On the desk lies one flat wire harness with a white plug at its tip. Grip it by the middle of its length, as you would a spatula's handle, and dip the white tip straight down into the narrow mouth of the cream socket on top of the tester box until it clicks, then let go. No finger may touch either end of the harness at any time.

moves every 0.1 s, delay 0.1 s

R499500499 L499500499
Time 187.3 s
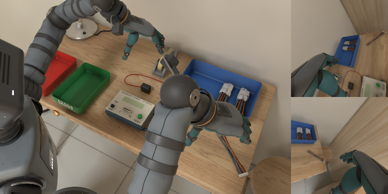C550 R538630332500600500596500528096t515488623i521606624m504606625r487607622l472604602e489618275 L498642415500600500404500472096t515512623i521394624m504394625r487393622l472396602e428629443

Rm500498500
Ri498500500m500481499r500489501l500498501
Ri496500500m500456485r500458494l502476507
Ri495500500m502445462r502437467l506446496
Rm502458456r503449447l507439468
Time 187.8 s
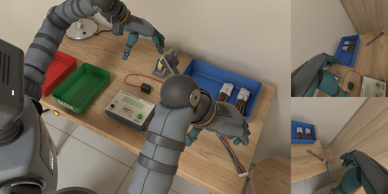C550 R538630332500600500596500528086t515488623i518605624m504573618r487578620l473590608e489618275 L498643415500600500404500472096t515512623i521394624m504394625r487393622l472396602e428629443

Ri498500500m502482468r502476456l505461455
Rr501496479l501489465
Rm500499494l500501483
Rm500500496r500500498
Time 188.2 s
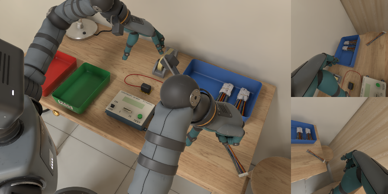C550 R538630332500600500596500527072t515488623i516605624m506544578r490539570l478539564e489618275 L498643415500600500404500472096t515512623i521394624m504394625r487393622l472396602e428629443

Rr500501496l501500497
Li501500500r500511501l500502501
Rr500500498 Li502500500m501500500r500542494l502524507
Rr500500499 Li502500500m502500500r502564467l506554496
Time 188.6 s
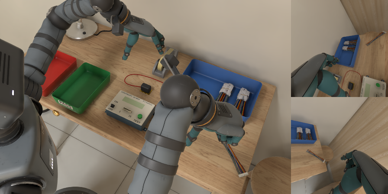C550 R538630332500600500596500528072t515488623i516605624m506544575r490540567l479539560e489618275 L498643415500600500404500472096t515512623i522395624m504394625r487400622l472398603e428629443

Lr503551448l507561468
Lr502524456l504538454
Lr501504479l502512463
Ll500500483
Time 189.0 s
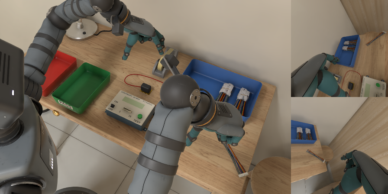C550 R538630332500600500596500528072t515488623i516605624m506544575r490540566l479539560e489618275 L498643415500600500404500472096t515512623i523394624m506394625r490460572l478462570e428629443

Lr500499495l501500494
R503507502501500500500t500506501i500495501
R509518506503501500500t500511501i500489501 Lr500500498
R515529510504502501500t500511501i500489501 Lr500500499
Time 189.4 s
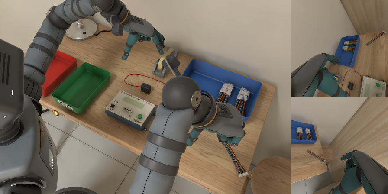C550 R539632333500600501596500527067t515491624i516602625m506544575r490540566l479539560e490619275 L498642415500600500404500472096t515512623i523394624m506394625r490460567l479461559e428629443

R518537514505502501500t500510500i499488496
R520541516505503501500t500510494i499487487
R521542515506503501500t500512486i501486483
R521542515506502500500t500512483i501489487
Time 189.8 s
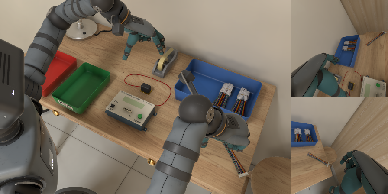C550 R548649340498600508597500523042t515506622i515583617m506544575r490540566l479539560e494627276 L498643415500600500404500472096t515512623i523394624m506394625r490460566l479461559e428629443

R521541515506503500500t501510487i502490494e508520508
R521542515506503501500i500497499e507520510
R521542516506502501500i500496500e507521513
R521542515506503500500t500505500i500498500
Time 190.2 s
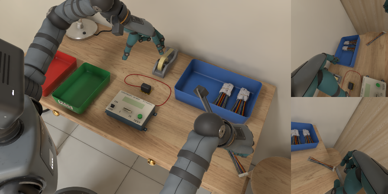C550 R558667347496598517598500520025t516518606i516573608m506544575r490540566l479539560e498636279 L498643415500600500404500472096t515512623i523394624m506394625r490460566l479461559e428629443

R521541515506503500500t500506499i501494498m500500498r500500499l500500499
R521542515506503500500t500501500i500499500m500499500
R521542516506503500500t500501499i500497499
R521541515506503501500t501509498i502491497m500500498r500501498l500500498
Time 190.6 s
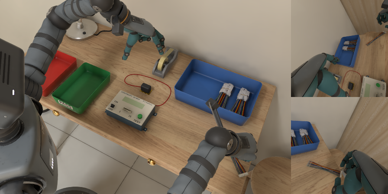C550 R568686354496597526599500516019t516522606i517569607m506543574r490540566l479539559e500646286 L498643415500600500404500472096t515512623i523394624m506394625r490460566l479461559e428629443

R520539514505502501500t501501500i500502500m500501500r500500501l500500501
R517533513505502500500t500499501r500500501l500500501 L499499499
R513526510504502499500m500500502
R507515505i499502501
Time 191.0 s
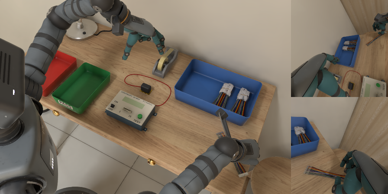C550 R576702361495594533599501513018t517524606i517570607m506544574r490540566l479539560e500656299 L498642415500600500404500472096t515512623i523394624m506394625r490460566l479461559e428629443

R501505501501501499500
hold
R498499498
R498499499500500500500
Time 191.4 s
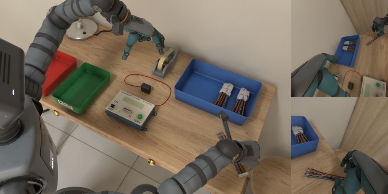C550 R578705362496594534599500512019t517523606i517571608m506544575r490540566l479539560e499658304 L498642415500600500404500472096t515512623i523394624m506394625r490460566l479461559e428629443

hold
hold
hold
hold
R497506498
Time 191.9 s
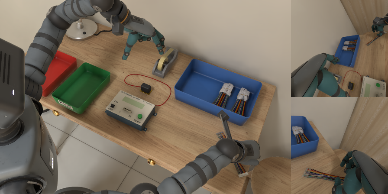C550 R578705363496594534599500512019t517523606i517571608m506544575r490540566l479539560e499658305 L498642415500600500404500472096t515512623i523394624m506394625r490460566l479461559e428629443

R496513498
R496517498500499500500
R497517498
R496517499
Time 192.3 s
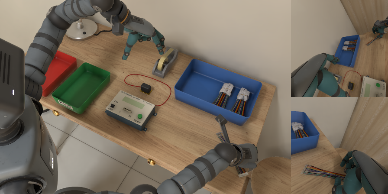C550 R577711362496594534599500513019t517523606i517571608m506544575r490540566l479539560e499660305 L498642415500600500404500472096t515512623i523394624m506394625r490460566l479461559e428629443

R496514499
R497510499
R498506498
R497506498
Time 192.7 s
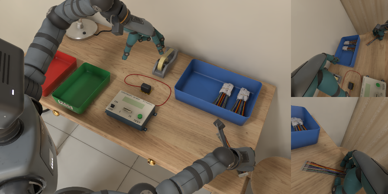C550 R577716363496594534599500513019t517523606i517571608m506544575r490540566l479539560e498663307 L498642415500600500404500472096t515512623i523394624m506394625r490460566l479461559e428629443

hold
hold
Rt500499501
Rt500502501i500498500
Rt500504501i500495501
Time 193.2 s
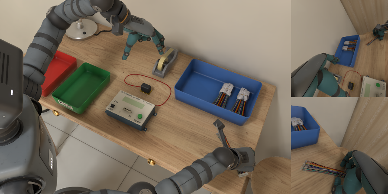C550 R577716362496594534599500513019t517523606i517571607m506544575r490540566l479539560e498663308 L498642415500600500404500472096t515512623i523394624m506394625r490460566l479461559e428629443

hold
Rt500504501i500495501
Ri501495500
Rt500503500i501495500
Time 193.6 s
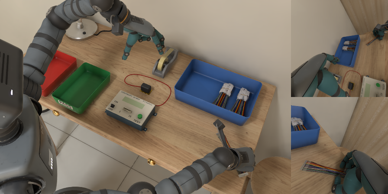C550 R577716362496594534599500513014t518525606i517565608m506543574r490540566l479539560e498663308 L498642415500600500404500472096t515512623i523394624m506394625r490460566l479461559e428629443

Rt500503500i501495500
Rt499504501i500495501
Rt499504501
hold
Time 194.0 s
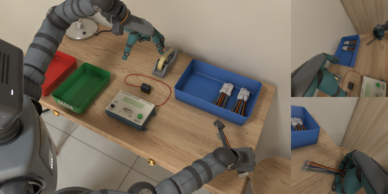C550 R577716363496594534599499513009t518528606i518560608m506543574r490540566l479539560e498663308 L498642415500600500404500472096t515512623i523394624m506394625r490460566l479461559e428629443

Rt499501499i500498498m500500499r500500499l500500499
Rt500503499i501497498m500500497r500500497l501500497
hold
Rt500503499i501495498m500500497r500500497
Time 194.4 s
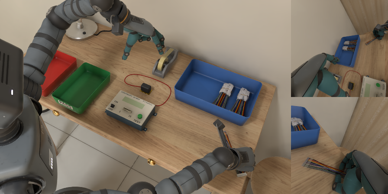C550 R577716363496594534599499513008t518529606i518561608m506543573r490540564l479539558e498663308 L498642415500600500404500472096t515512623i523394624m506394625r490460566l479461559e428629443

Rm500500497r500500497l500500498
hold
Rt499502499m500500497r500500497l500500498
Rm500500497r500500497l501501498 Lt500497501i501506501m500503500
R497502498 L501500496502503496500t500492501i501511501m500508500
R497498498m500500497r500501498l500501498 L502501493505506493500t500488501i500514501m500512500
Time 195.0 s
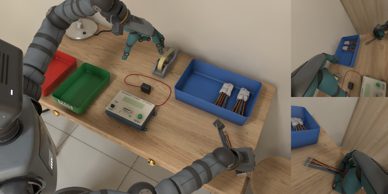C550 R577716362496594534599499513007t519530606i518561608m506544568r490540560l479540554e498663308 L498642415500600500404500472096t515512623i523396625m506394625r490460566l479461559e428629443

R497494498 L502501491507508490500t500488500i500512500m500512500
R498489498 L502501489507509488500t500489500i500511500m500512500
R498482498t499501499i500496499m500501500r499502500 L502501488508510487500t500488500i500511500m500512500
R496477499501500500500m500501501r499501501l500500501 L503502489508510487500t500486500i500512500m500512500
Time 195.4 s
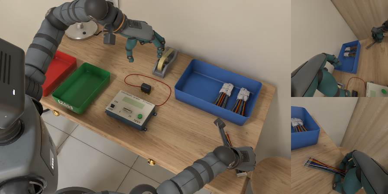C550 R577714362496594534599500513007t518530607i518561608m506544565r490541558l479541552e498662306 L500643413514599508402515484072t515497624i524413625m506409625r490460566l479461559e425632444

R492470501503499501500m500500502e503485486 L504503489508510487500t500488500i500512500m500512500
R487465503506499501500m500500502r500500502l500500502 L504503489508510487500t500489500i500512500m500512500
R479465506512499502500 L504502489508510487500t500490500i500506500m500512500
R472466510517499503500 L504502489508510488500t500491500i500506500m500507500
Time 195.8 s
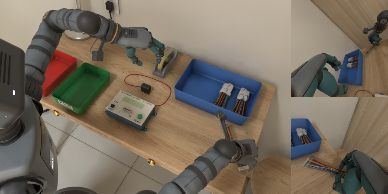C550 R575702364495592538599500513008t518530607i518561608m506544567r490542559l478541554e500657299 L503644408535592516406535502042t515483624i524428626m506424625r490460566l479461559e421636446

R468470512518499504500 L503503489508510488500t500497500i500504500m500505500
R467472513519499504500i501496498 L503504490508510487500t500497500m501503500
R467473513519498503500t500502498i501495498r500500499l501500499 L504504490507510487500t500497499i500503499m500502499
R468473514519498503500m500500499 L504503490507510487500t501485496i499508498m500507497r500500498l500499498
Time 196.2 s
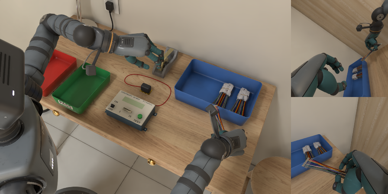C550 R562687370490579560599501515008t518530607i518561608m506544567r490542560l478541555e500657284 L506645404555581521417551521027t515475624i524434626m506433625r490460566l479461559e417641448

R468474514519498504500t500503498r500500498l501500498 L504503491508510487500t500499500i500501500m500501500r500500499l500499500
R468474514519499504500t499503498m500500498 L504504491508510487500t501491498i499504499m500505499r500500498l500500499
R468474514519499503500t499502498 L504504490508510488500t499506502i500495501m500497502r500500501l500500501
R468474514519498503500t499501498i501496498m501500500 L504503490508510488500
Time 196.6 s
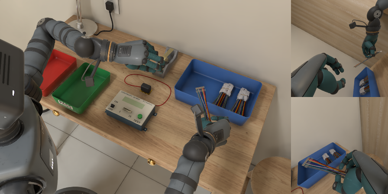C550 R548675377486558580599501517007t518530607i518561609m506544566r490542559l479541553e498660276 L508646400572566520432562540017t516468623i523438625m506436624r490460565l479461558e413645449

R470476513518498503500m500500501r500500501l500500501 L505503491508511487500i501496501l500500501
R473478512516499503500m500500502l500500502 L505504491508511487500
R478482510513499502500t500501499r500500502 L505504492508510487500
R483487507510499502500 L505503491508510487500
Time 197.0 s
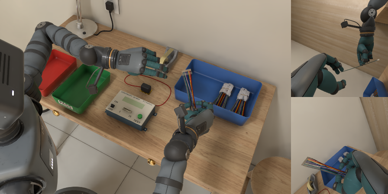C550 R535663383482535592598501519008t517530606i518561609m506544566r490542559l478540553e496666274 L511647396586549514453567557023t515472624i524434625m506434626r490460566l478461559e410650449

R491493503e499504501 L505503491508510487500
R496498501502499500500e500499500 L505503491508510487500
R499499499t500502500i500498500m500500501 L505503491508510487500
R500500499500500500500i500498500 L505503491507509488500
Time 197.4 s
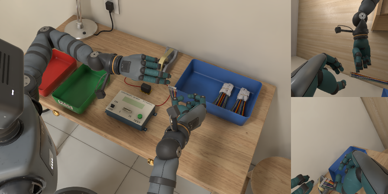C550 R531659386481526595598500520005t518531605i519557607m506544567r490542560l478540555e496668275 L514648392595530505476566571023t515472624i524434625m506434626r490460566l478461559e411655449

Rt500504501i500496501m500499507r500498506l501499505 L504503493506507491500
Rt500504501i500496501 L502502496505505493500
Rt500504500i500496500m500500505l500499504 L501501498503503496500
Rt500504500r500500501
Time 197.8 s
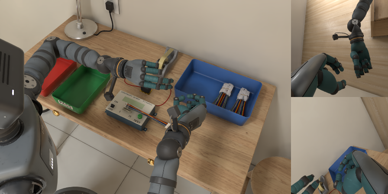C550 R531660386481526595598500520000t518534606i519554608m506543573r490540565l479539558e496668275 L516649389599516496493562578023t515472624i524434625m506434626r490460566l478461559e413666448

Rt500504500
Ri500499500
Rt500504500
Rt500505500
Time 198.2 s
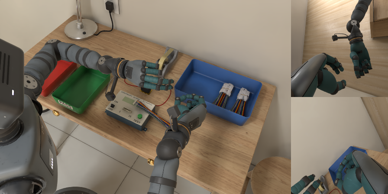C550 R531660386481526595598500520000t518538607i519552608m506543574r490540566l478539559e496668275 L517649389599515495495561579023t515472624i524434625m506434626r490460566l478461559e414667447

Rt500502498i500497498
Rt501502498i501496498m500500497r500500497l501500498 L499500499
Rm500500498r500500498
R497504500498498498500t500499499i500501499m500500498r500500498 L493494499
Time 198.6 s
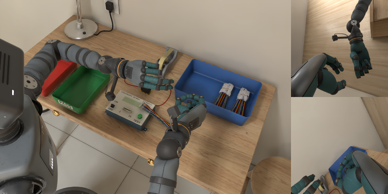C550 R531660386481526595598500520000t518540606i519552608m507543573r490540565l479539559e496668275 L517649389599515495495561579023t515472624i524434625m506434626r490460566l478461559e414667447

R495510502494494496500t499491501i498511501m500500501r500500501l500500501 L484488500
R494514504491491494500t499485501i498518500m500500502r500500502 L477483501
R493517505489490493500t499485501i498517500l500500502 L474480500
R492519506489489492500 L475479500
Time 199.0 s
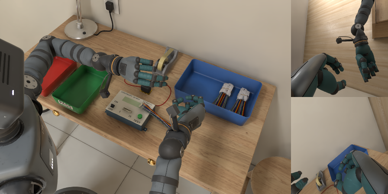C550 R529664387475534591596497528005t517532607i518561608m507543573r490540565l479539559e497665275 L511645390599515495494561579023t515472624i524434625m506434626r490460566l478461559e408662449

R491520506489488492500t500496499 L478481501
R491520506488488492500 L482485500
R491520506488488492500 L486489500
R491520506488489492500 L491494500
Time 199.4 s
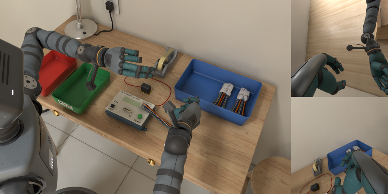C550 R526673389465553578589493545019t517523606i517571608m507543574r490540566l479539560e498661278 L501637390599515495494561579023t515472624i524434625m506434626r490460566l478461559e399654449

R491520506488489492500 L496498499
R491520506488488492500
R491521506488488491500
R491520507488489491500
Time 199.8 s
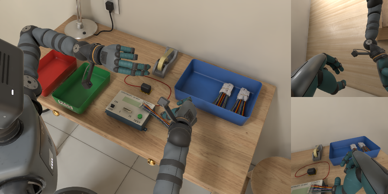C550 R522683392460570560579492561019t517523606i517571608m507543574r490540566l479539560e500660285 L499635390599515495494561579023t515472624i524434625m506434626r490460566l478461559e397653449

R491520507489489492500
R491520506489489493500
R491519505489489493500
R492515505491491493500e500495518
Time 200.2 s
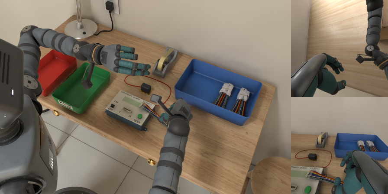C550 R518693394461583539566496575019t517523606i517571608m507543574r490540566l479539560e500660293 L499635390599515495494561579023t515472624i524434625m506434626r490460566l478461559e397653449

R494512503493493495500
R497506501496496497500
R498502500
hold
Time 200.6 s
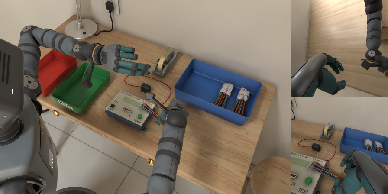C550 R516699396464590526557500582019t517523606i517571608m507543574r490540566l479539560e500658299 L499635390599515495495561579023t515472624i524434625m506434626r490460566l478461559e397653449

hold
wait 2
R498499498 L498499498
hold
R499499498
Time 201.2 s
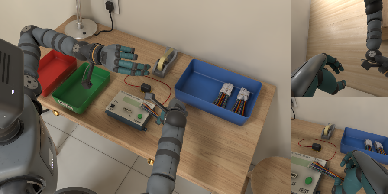C550 R516699396464590526557499582019t517523606i517571608m507543574r490540566l479539560e500658299 L499635390599515495495561579023t515472624i524434625m506434626r490460566l478461559e397652449

hold
L499500499
R499500499
R499507498
R500515498500501500500
R500520498
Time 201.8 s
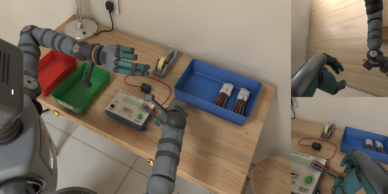C550 R516701395464590526557500582019t517523606i517571608m507543574r490540566l479539560e500659299 L499635390599515495495561579023t515472624i524434625m506434626r490460566l478461559e397652449

R498520499
R498517500
R498512500
R498506499500500500500
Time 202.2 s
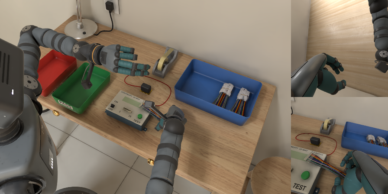C550 R516709396464590526558500582019t517523606i517571608m507543574r490540566l479539560e499664299 L499635390599515495495561579023t515472624i524434625m506434626r490460566l478461559e397652449

hold
hold
Rt500501500i500498500
Rt500505500i500495500
hold
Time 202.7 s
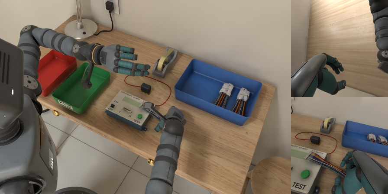C550 R515710396464590526558500582018t517523606i517570608m507543574r490540566l479539560e499665299 L499635390599515495495561579023t515472624i524434625m506434626r490460566l478461559e397652449

Ri500495500
Ri500495500
Rt500501500i500495500
Rt501502500i501495500
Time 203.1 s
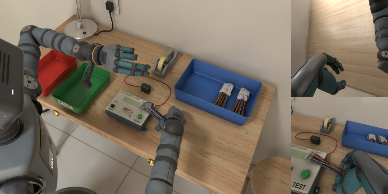C550 R515710396464590526558500582010t517528606i518564608m507543574r490540566l479539560e499665299 L499635390599515495495561579023t515472624i524434625m506434626r490460566l478461559e397652449

Rt501503500i501495500
Rt500504500i500495500
Rt500501499i500499499
Rt500503498i501497497m500500497r500500498l500500498
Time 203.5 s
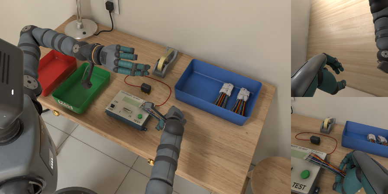C550 R516710396464590526558500582007t517529607i518560609m507543574r490540566l479539560e499664299 L499635390599515495495561579023t515472624i524434625m506434626r490460566l478461559e397652449

Rr500500497l501500497
Rt500504499i501495498m500500497
Rm500500497r500500497l501500497
hold
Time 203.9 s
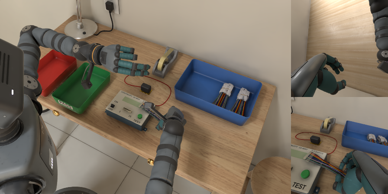C550 R515710396464590526558500582007t518531607i518561608m507544571r490540563l479539557e499664299 L499635390599515495495561579023t515472624i524434625m506434626r490460566l478461559e397652449

Rm500500497r500500497l500500498
R499497500t500503498m500500497r500500497l500500498
R499494500
R499491499m500501498r500501498l500501498
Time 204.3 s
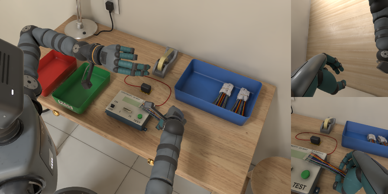C550 R515709396464590526558500582007t518531607i518561608m507544567r490540560l479539554e499664299 L499635390599515495495561579023t515472624i524434625m506434626r490460566l478461559e397652449

R499489499
R499486499
R500482498500501501500m500500499r499501499l500501499
R502476496500504502500e502486497
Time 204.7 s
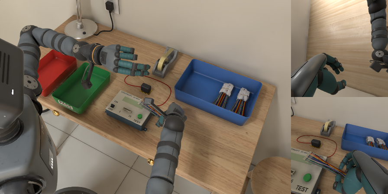C550 R515704396464590526558500582007t518531607i518561608m507545565r491540558l479540553e499662299 L499635390599515495495561579023t515472624i524434625m506434626r490460566l478461559e397652449

R504471495501507504500e503482496
R506473493501511506500r500502499
R508477491501514508500
R510480490501515509500 L503504499498500502500
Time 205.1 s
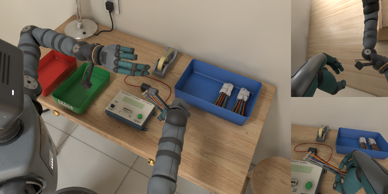C550 R518693394461587532568504573007t518531607i518561608m507544565r490542557l478541552e500655297 L499635390599515495495561579023t515472624i524434625m506434626r490460566l478461559e397653449

R510482490501515509500 L507510499495499503500
R509483491501515509500 L511515500493499505500
R509483490501515509500 L514518500491499506500
R509484490501515508500 L516520500490498507500
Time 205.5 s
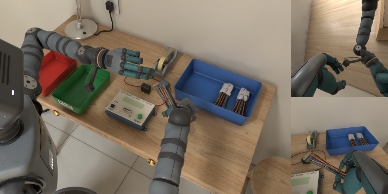C550 R522685391458580542582514556007t518531607i518561608m507544565r490543557l478541552e501651293 L503640390598521494490567573023t515472624i524434625m506434626r490460566l478461559e400655449

R509484490501515508500 L517522500489498508500
R508484490501515509500 L517522501489498507500
R508483491501515509500 L517522501489498507500
R507484491501513508500 L515520500490498507500
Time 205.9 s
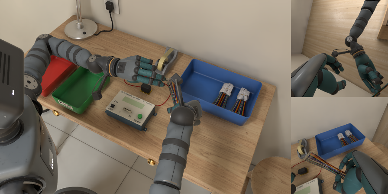C550 R527678387459574553590524536007t518531607i518561608m507544565r490543557l478541552e501647290 L511650391595530493480577561023t515472624i524434625m506434626r490460566l478461559e407662449

R507486492501512507500 L513518500491498507500
R506489493501510506500 L511515500493499505500
R504491494500508504500 L509511500495499504500
R502494496500505502500 L504506500497499502500
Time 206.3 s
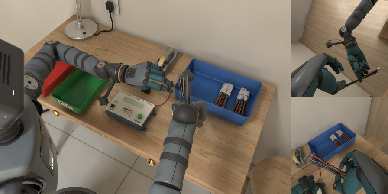C550 R530672385462569561592533520007t518531607i518561608m507544565r490543557l478541552e500644288 L517658391592538490472582550023t515472624i524434625m506434626r490460566l478461559e412668447

L501502499
L499500499500500500500
hold
hold
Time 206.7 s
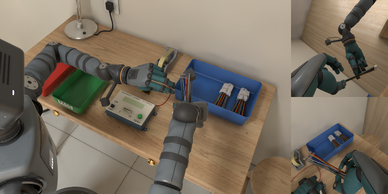C550 R530671384463569562592534517007t518531607i518561608m507544565r490543557l478541552e500643288 L518659392592539490470582548023t515472624i524434625m506434626r490460566l478461559e413669447

L505502498
L514505497
L519508497500501500500
L520508497
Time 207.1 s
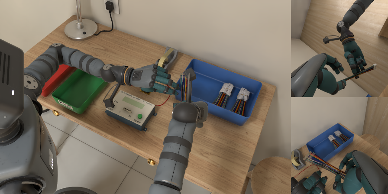C550 R530671384463569562592534518007t518531607i518561608m507544565r490543557l478541552e500643288 L522661391592539490471582548023t515472624i524434625m506434626r490460566l478461559e416671446

L516507497
L512505497
L507503498499500500500
hold
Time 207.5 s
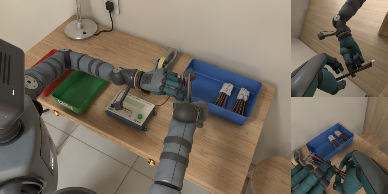C550 R530671384463569562592534518007t518531607i518561608m507544565r490543557l478541552e500643288 L529664390592539489471582549023t515472624i524434625m506434626r490460566l478461559e422674444

L499499499500500500500
hold
Lt500498500i500502500m500502500
Lt500494500i500505500m500505500
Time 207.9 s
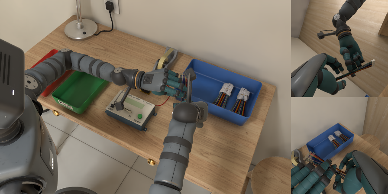C550 R530671384463569562592534518007t518531607i518561608m507544565r490543557l478541552e500643288 L529664390592539489471583548023t515472624i524434625m506434626r490460566l478461559e423675443

Li500505500m500506500
Lt500495500i500505500m500506500
Rt500504497i500495499 Lt500496500i500506500m500506500
Lt500496500i500506500m500506500
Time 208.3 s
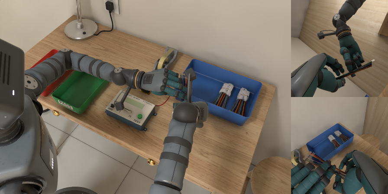C550 R530671384463569562592534518007t518531607i518561608m507544565r490543557l478541552e500643288 L529664390592539489471583548011t515466624i524440626m506441626r490460566l478461559e423675443

Lt500496500i500506500m500506500
Lt500495500i500506500m500506500
Lt500498499i499501499m500501499
Lt501495498i499502498m500501498r500500498l501500499
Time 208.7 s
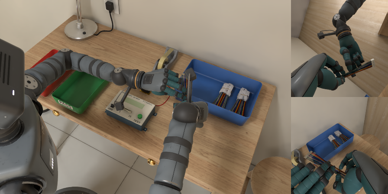C550 R530671384463569562592534518006t518532606i518561609m507544565r490543557l478541552e500643288 L529664390592539489471583548000t515463625i524447626m506448626r490460566l478461559e423675443

Lt501492497i499502498m500502497r500500497l501500497
hold
Lm500503499r500500497l501500497
Rt500502498i501495497 Lr500500497l501500498
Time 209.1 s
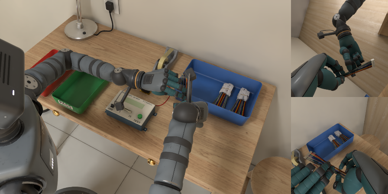C550 R530671384463569562592534518006t518532606i518562609m507544565r490543557l478541552e500643288 L529664390592539489471583548000t515461624i523447625m506447624r490460563l479461557e423675443

Rt500501499i500498499 Ll500500498
Rt500499500i500501500 Lr500500497l500500498
Ll500500498
Rt500498500i500502500
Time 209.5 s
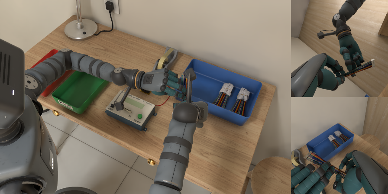C550 R530671384463569562592534518007t517531606i518562609m507544565r490543557l478541552e500643288 L529664390592539489471583548000t515461624i523447625m506447625r490460560l479461554e423675443

Rt500497501i500503500 Lt500494498r500499498l500499498
Rt499495501i499505500m500500501
Rt499490500i499510499m500499505r500498503l500499502
Rt499492500m500500506r500497504l500498505 Lm499504498r500499498l500499499
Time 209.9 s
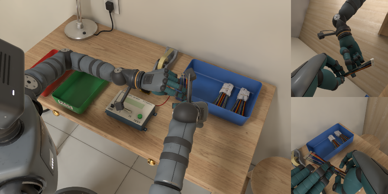C550 R530671384463569562592534518014t517527607i517566609m507544565r490543557l478541552e500643288 L529664390592539489471583548000t515461624i523447625m506447625r490459558l479460552e423675443

Rt500496500m500500506r500498507
Ri500501499m500500505
R502494494l500501503e499496497 Lm500503499r499498499l500499500
R505487488r500500502l501500502
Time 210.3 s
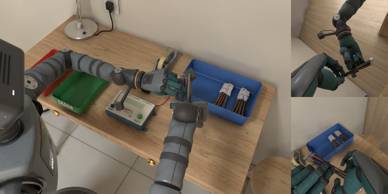C550 R530671384462569562592534518023t517521607i517573608m507544573r490540564l478539557e500643288 L529664390592539489471583548000t515461624i523447625m506448624r490459556l478459551e423675443

R509480481r500500502
R510477475501499499500l501500501
R503482467502498496500l500500501 L496499499502501499500
R492492461503496492500 L493499500505503499500
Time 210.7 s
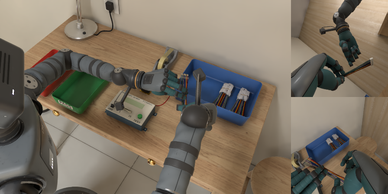C550 R535662375463569562593533519022t517521607i517573608m507544574r490540566l479539559e499640283 L529664390592539489471583548000t515461624i523447625m506448625r490457556l478458551e423675443

R483501459504494489500 L489499500508505499500
R479505459505493488500 L487499500510506498500
R479508461505494488500e477514452 L485499501512508497500
R480508464505494489500e474510457 L483500501513509497500
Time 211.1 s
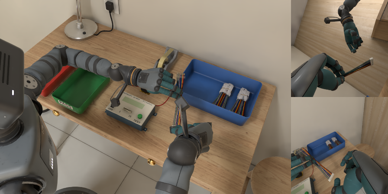C550 R528663357470571564595515528022t517521607i517573608m507544574r490540566l478539560e493645263 L525664390592538487477576561000t515461624i523447625m506448625r490457556l478458551e419672445

R482507469504494491500 L481499502514509497500
R485505476503495493500 L480499502515510497500
R491502486502497495500 L481499502515510497500
R497501495 L481499502515510497500
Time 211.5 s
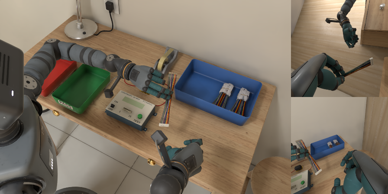C550 R521666345475570566594501535022t517521607i517573608m507544574r490540566l478539560e482649247 L516663391591537482491561578000t515461624i523447625m506448625r490457556l478458551e413666447

L480499502515510497500
L480499502515510497500
L480499501515510497500
L480500501515510497500
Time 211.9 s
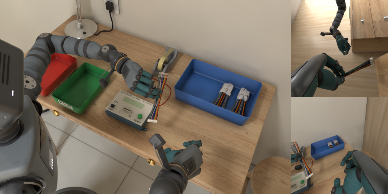C550 R521666345475571566593500536022t517521607i517573608m507544574r490540566l478539560e481649245 L508663392590538477506542591000t515461624i523447625m506448625r490457556l478458551e408661449

L480501501515510496500
L480502502515510495500
L481503502514510495500
L480504501514510495500
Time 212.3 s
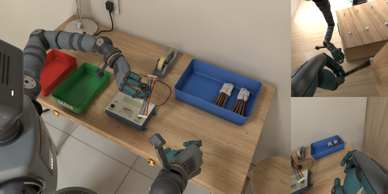C550 R521666345475571566593500536022t517521607i517573608m507544574r490540566l478539560e481649245 L500664392588538472522519596000t515461624i523447625m506448625r490457556l478458551e403657449

L480504501514510495500
L480504502514509494500
L481505501514510494500
L480505501515510495500t499494498i500501500
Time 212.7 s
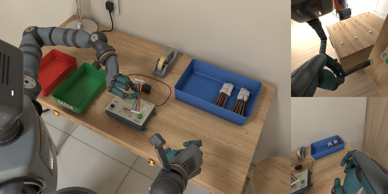C550 R521666345475571566593500536022t517521607i517573608m507544574r490540566l478539560e481649245 L491666393587537467537496593000t515461624i523447625m506448625r490457556l478458551e398653449

L481504502514510495500
L481504501514510494500
L482505501513509495500
L484505501512508496500
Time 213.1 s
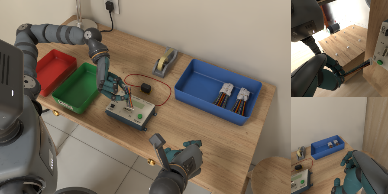C550 R521666345475571566593500536022t517521607i517573608m507544574r490540566l478539560e481649245 L483668394585537462549473583000t515461624i524447625m506448625r490457556l478458551e394650448

L486507500510507496500
L489509500507505497500
L493511500504503499500
L497512500502501500500
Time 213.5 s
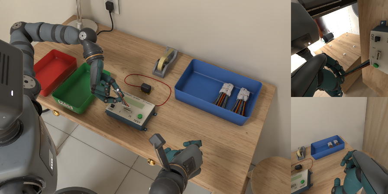C550 R521666345475571566593500536022t517521607i517573608m507544574r490540566l478539560e481649245 L478671394583538459554460574000t515461624i524447625m506448625r490457556l478458551e390648447

L498508499
hold
L499500500500500500500
hold
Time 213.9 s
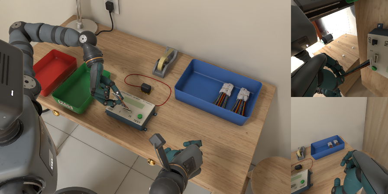C550 R521666345475571566593500536022t517521607i517573608m507544574r490540566l478539560e481649245 L477674394583538459555460573000t515461624i524447625m506448625r490457556l478458551e390647447

hold
L499502499502500500500
L500505499504501499500
L500506500504501499500
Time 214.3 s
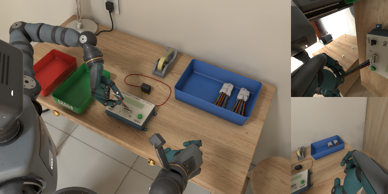C550 R521666345475571566593500536022t517521607i517573608m507544574r490540566l478539560e481649245 L477675394583539460555458572000t515461624i524447625m506448625r490457556l478458551e390647447

L499505500503501500500
L499503500
hold
hold
L498500499
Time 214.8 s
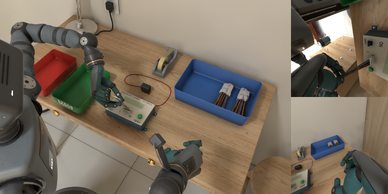C550 R521666345475571566593500536022t517521607i517573608m507544574r490540566l478539560e481649245 L478677394582540460556455570000t515461624i524447625m506448625r490457556l478458551e391648447

L498500498501500500500
L499501498
L500502497i499503499
L500503496
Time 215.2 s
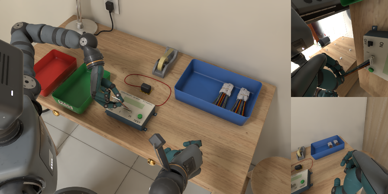C550 R521666345475571566593500536022t517521607i517573608m507544574r490540566l478539560e481649245 L478678394582541461556455570000t515461624i524447625m506448625r490457556l478458551e391648447

L500503495
L501502495
L502500496
hold
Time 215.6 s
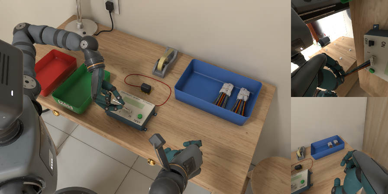C550 R521666345475571566593500536022t517521607i517573608m507544574r490540566l478539560e481649245 L478679392582541460556455570000t514461624i523447625m506448625r490457556l478458551e392649448

hold
hold
hold
L500498504495501501500
L501497508490502502500
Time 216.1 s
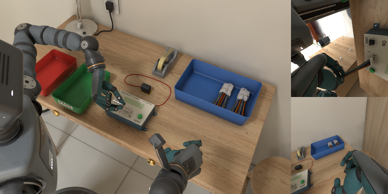C550 R521666345475571566593500536022t517521607i517573608m507544574r490540566l478539560e481649245 L479678392582541460556455570000t514461624i523447625m506448625r490457556l478458551e393650448

L501497511489502503500
L502498511489501503500
L502498510489500503500
L502498511489500503500
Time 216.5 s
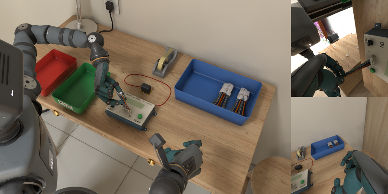C550 R521666345475571566593500536022t517521607i517573608m507544574r490540566l478539560e481649245 L480677396580537452559471575000t514461624i523447625m506448625r490457556l478458551e393650448

L502499511488500503500
L502500511488500503500
L502501511489500503500
L501501511490499503500
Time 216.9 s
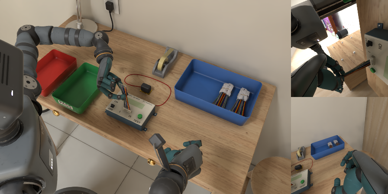C550 R521666345475571566593500536022t517521607i517573608m507544574r490540566l478539560e481649245 L481676401578531445560487579000t514461624i523447625m506448625r490457556l478458551e394652448

L500501507494499502500
hold
Lt501493498
hold
Lt502490497i500504499m500505498
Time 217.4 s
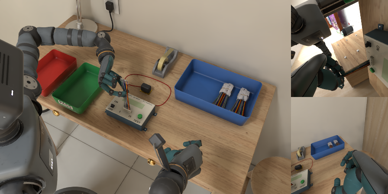C550 R521666345475571566593500536022t517521607i517573608m507544574r490540566l478539560e481649245 L481677404578529444560495580000t514461624i523447625m506448625r490457556l478458551e395653448

Lt504477490i498510496m499510494r500501502l501501501
Lt506465481i496516492m498517490
L499500499t506464479i495517491m498518489r500500501
Lt506464479i496518491r500499499l500500499
Li495517492l500499499
Lm498518489
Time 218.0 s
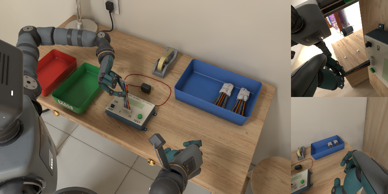C550 R521666345475571566593500536022t517521607i517573608m507544574r490540566l478539560e481649245 L481677404578529444560495580000t514459623i523448625m507448625r490457557l478459551e395653448

Li496518491
L499503499
L499505500
L499506499
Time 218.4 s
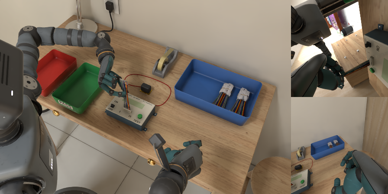C550 R521666345475571566593500536022t517521607i517573608m507544574r490540566l478539560e481649245 L481677404578528444560495580000t513459623i523448625m506448625r490457557l478458551e395653448

L500507499
L500508500
L499508500
L499508500
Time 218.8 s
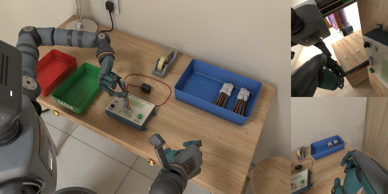C550 R521666345475571566593500536022t517521607i517573608m507544574r490540566l478539560e481649245 L481678404578528444560495580000t512459623i522448625m506448625r490457557l478458551e396653448

hold
hold
L499504500
L499502500
L499500499
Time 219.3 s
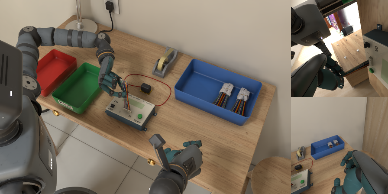C550 R521666345475571566593500536022t517521607i517573608m507544574r490540566l478539560e481649245 L481678404578528444560495580000t512459623i522448625m506448625r490457557l478458551e396653448

L499499499
L499498499
L499498499
L499498498
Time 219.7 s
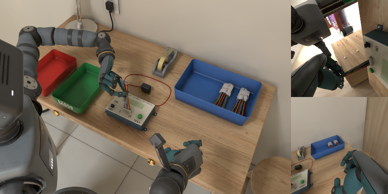C550 R521666345475571566593500536022t517521607i517573608m507544574r490540566l478539560e481649245 L481677404578529444560495580000t513459623i522448625m506448625r490457557l478458551e395653448

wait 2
Lt503481492i499510496m500509495
Lt499500500i500501500m500501500
Lt500501500i500499500m500499500
Lt499501500i499498500m499498500
Lt500501499i500498499m500498499
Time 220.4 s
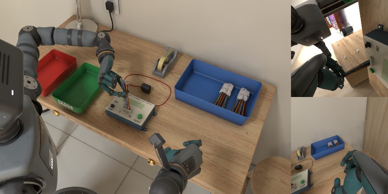C550 R521666345475571566593500536022t517521607i517573608m507544574r490540566l478539560e481649245 L481677404578529444560495580000t514462624i523447625m506447625r490457557l478458551e395653448

Lt499501500i499497500m499497500
Lt500508500i500491500m500491500r500501502l500502502
Lt501516500i500486501m500485501r500500504l500501503
Lt501519500i501486501m501486501r500501505l501502506
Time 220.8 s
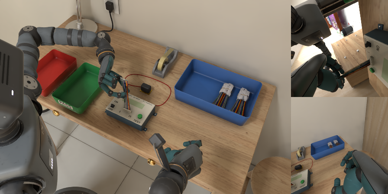C550 R521666345475571566593500536022t517521607i517573608m507544574r490540566l478539560e481649245 L481677404578529444560495580011t514467624i522441625m506441625r490458558l478459552e395653448

Lt501511500i501491500r500501503l500500504
Lt501502501m500496500r500500502l500500502
Lr500502504l500500502
L496498502t500497500
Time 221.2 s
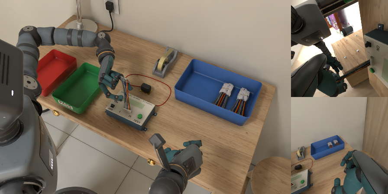C550 R521666345475571566593500536022t517521607i517573608m507544574r490540566l478539560e481649245 L481677403578529444560495580036t515480624i523429625m506429626r490458562l478460556e395653448

L490494506r500501503
L484490510t500499500l500500501
L479487514
L476486516
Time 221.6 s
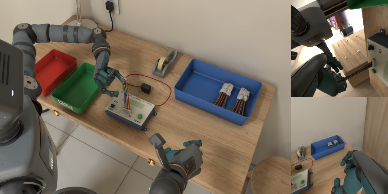C550 R521666345475571566593500536022t517521607i517573608m507544574r490540566l478539560e481649245 L476674407578529444560495580034t515478624i523429625m506429625r490460566l478460558e392650448

L476486516l501501501
L478487514
L482490512
L488493508
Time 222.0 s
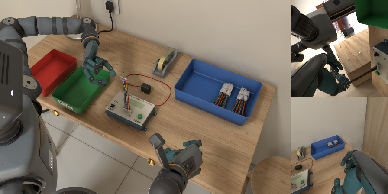C550 R521666345475571566593500536022t517521607i517573608m507544574r490540566l478539560e481649245 L466668414578529444560495580034t515478625i523429625m506429625r490460566l479461559e384642445

hold
hold
hold
hold
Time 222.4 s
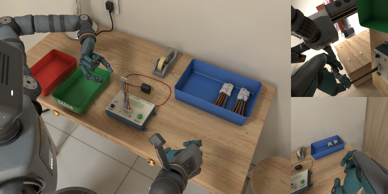C550 R521666345475571566593500536022t517521607i517573608m507544574r490540566l478539560e481649245 L465667416578529444560495580034t515478625i523429625m506429625r490460566l479461560e382640443

hold
hold
hold
hold
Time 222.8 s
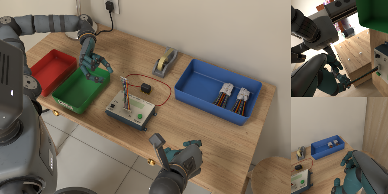C550 R521666345475571566593500536022t517521607i517573608m507544574r490540566l478539560e481649245 L465667416578529444560495580034t515478625i523429625m506429625r490460566l479461560e382640444

hold
hold
hold
hold
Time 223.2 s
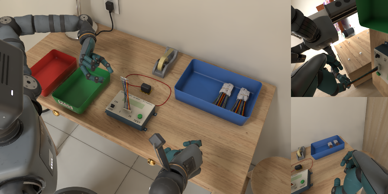C550 R521666345475571566593500536022t517521607i517573608m507544574r490540566l478539560e481649245 L465667416578529444560495580034t515478625i523429625m506429625r490460566l479461560e382640444

done
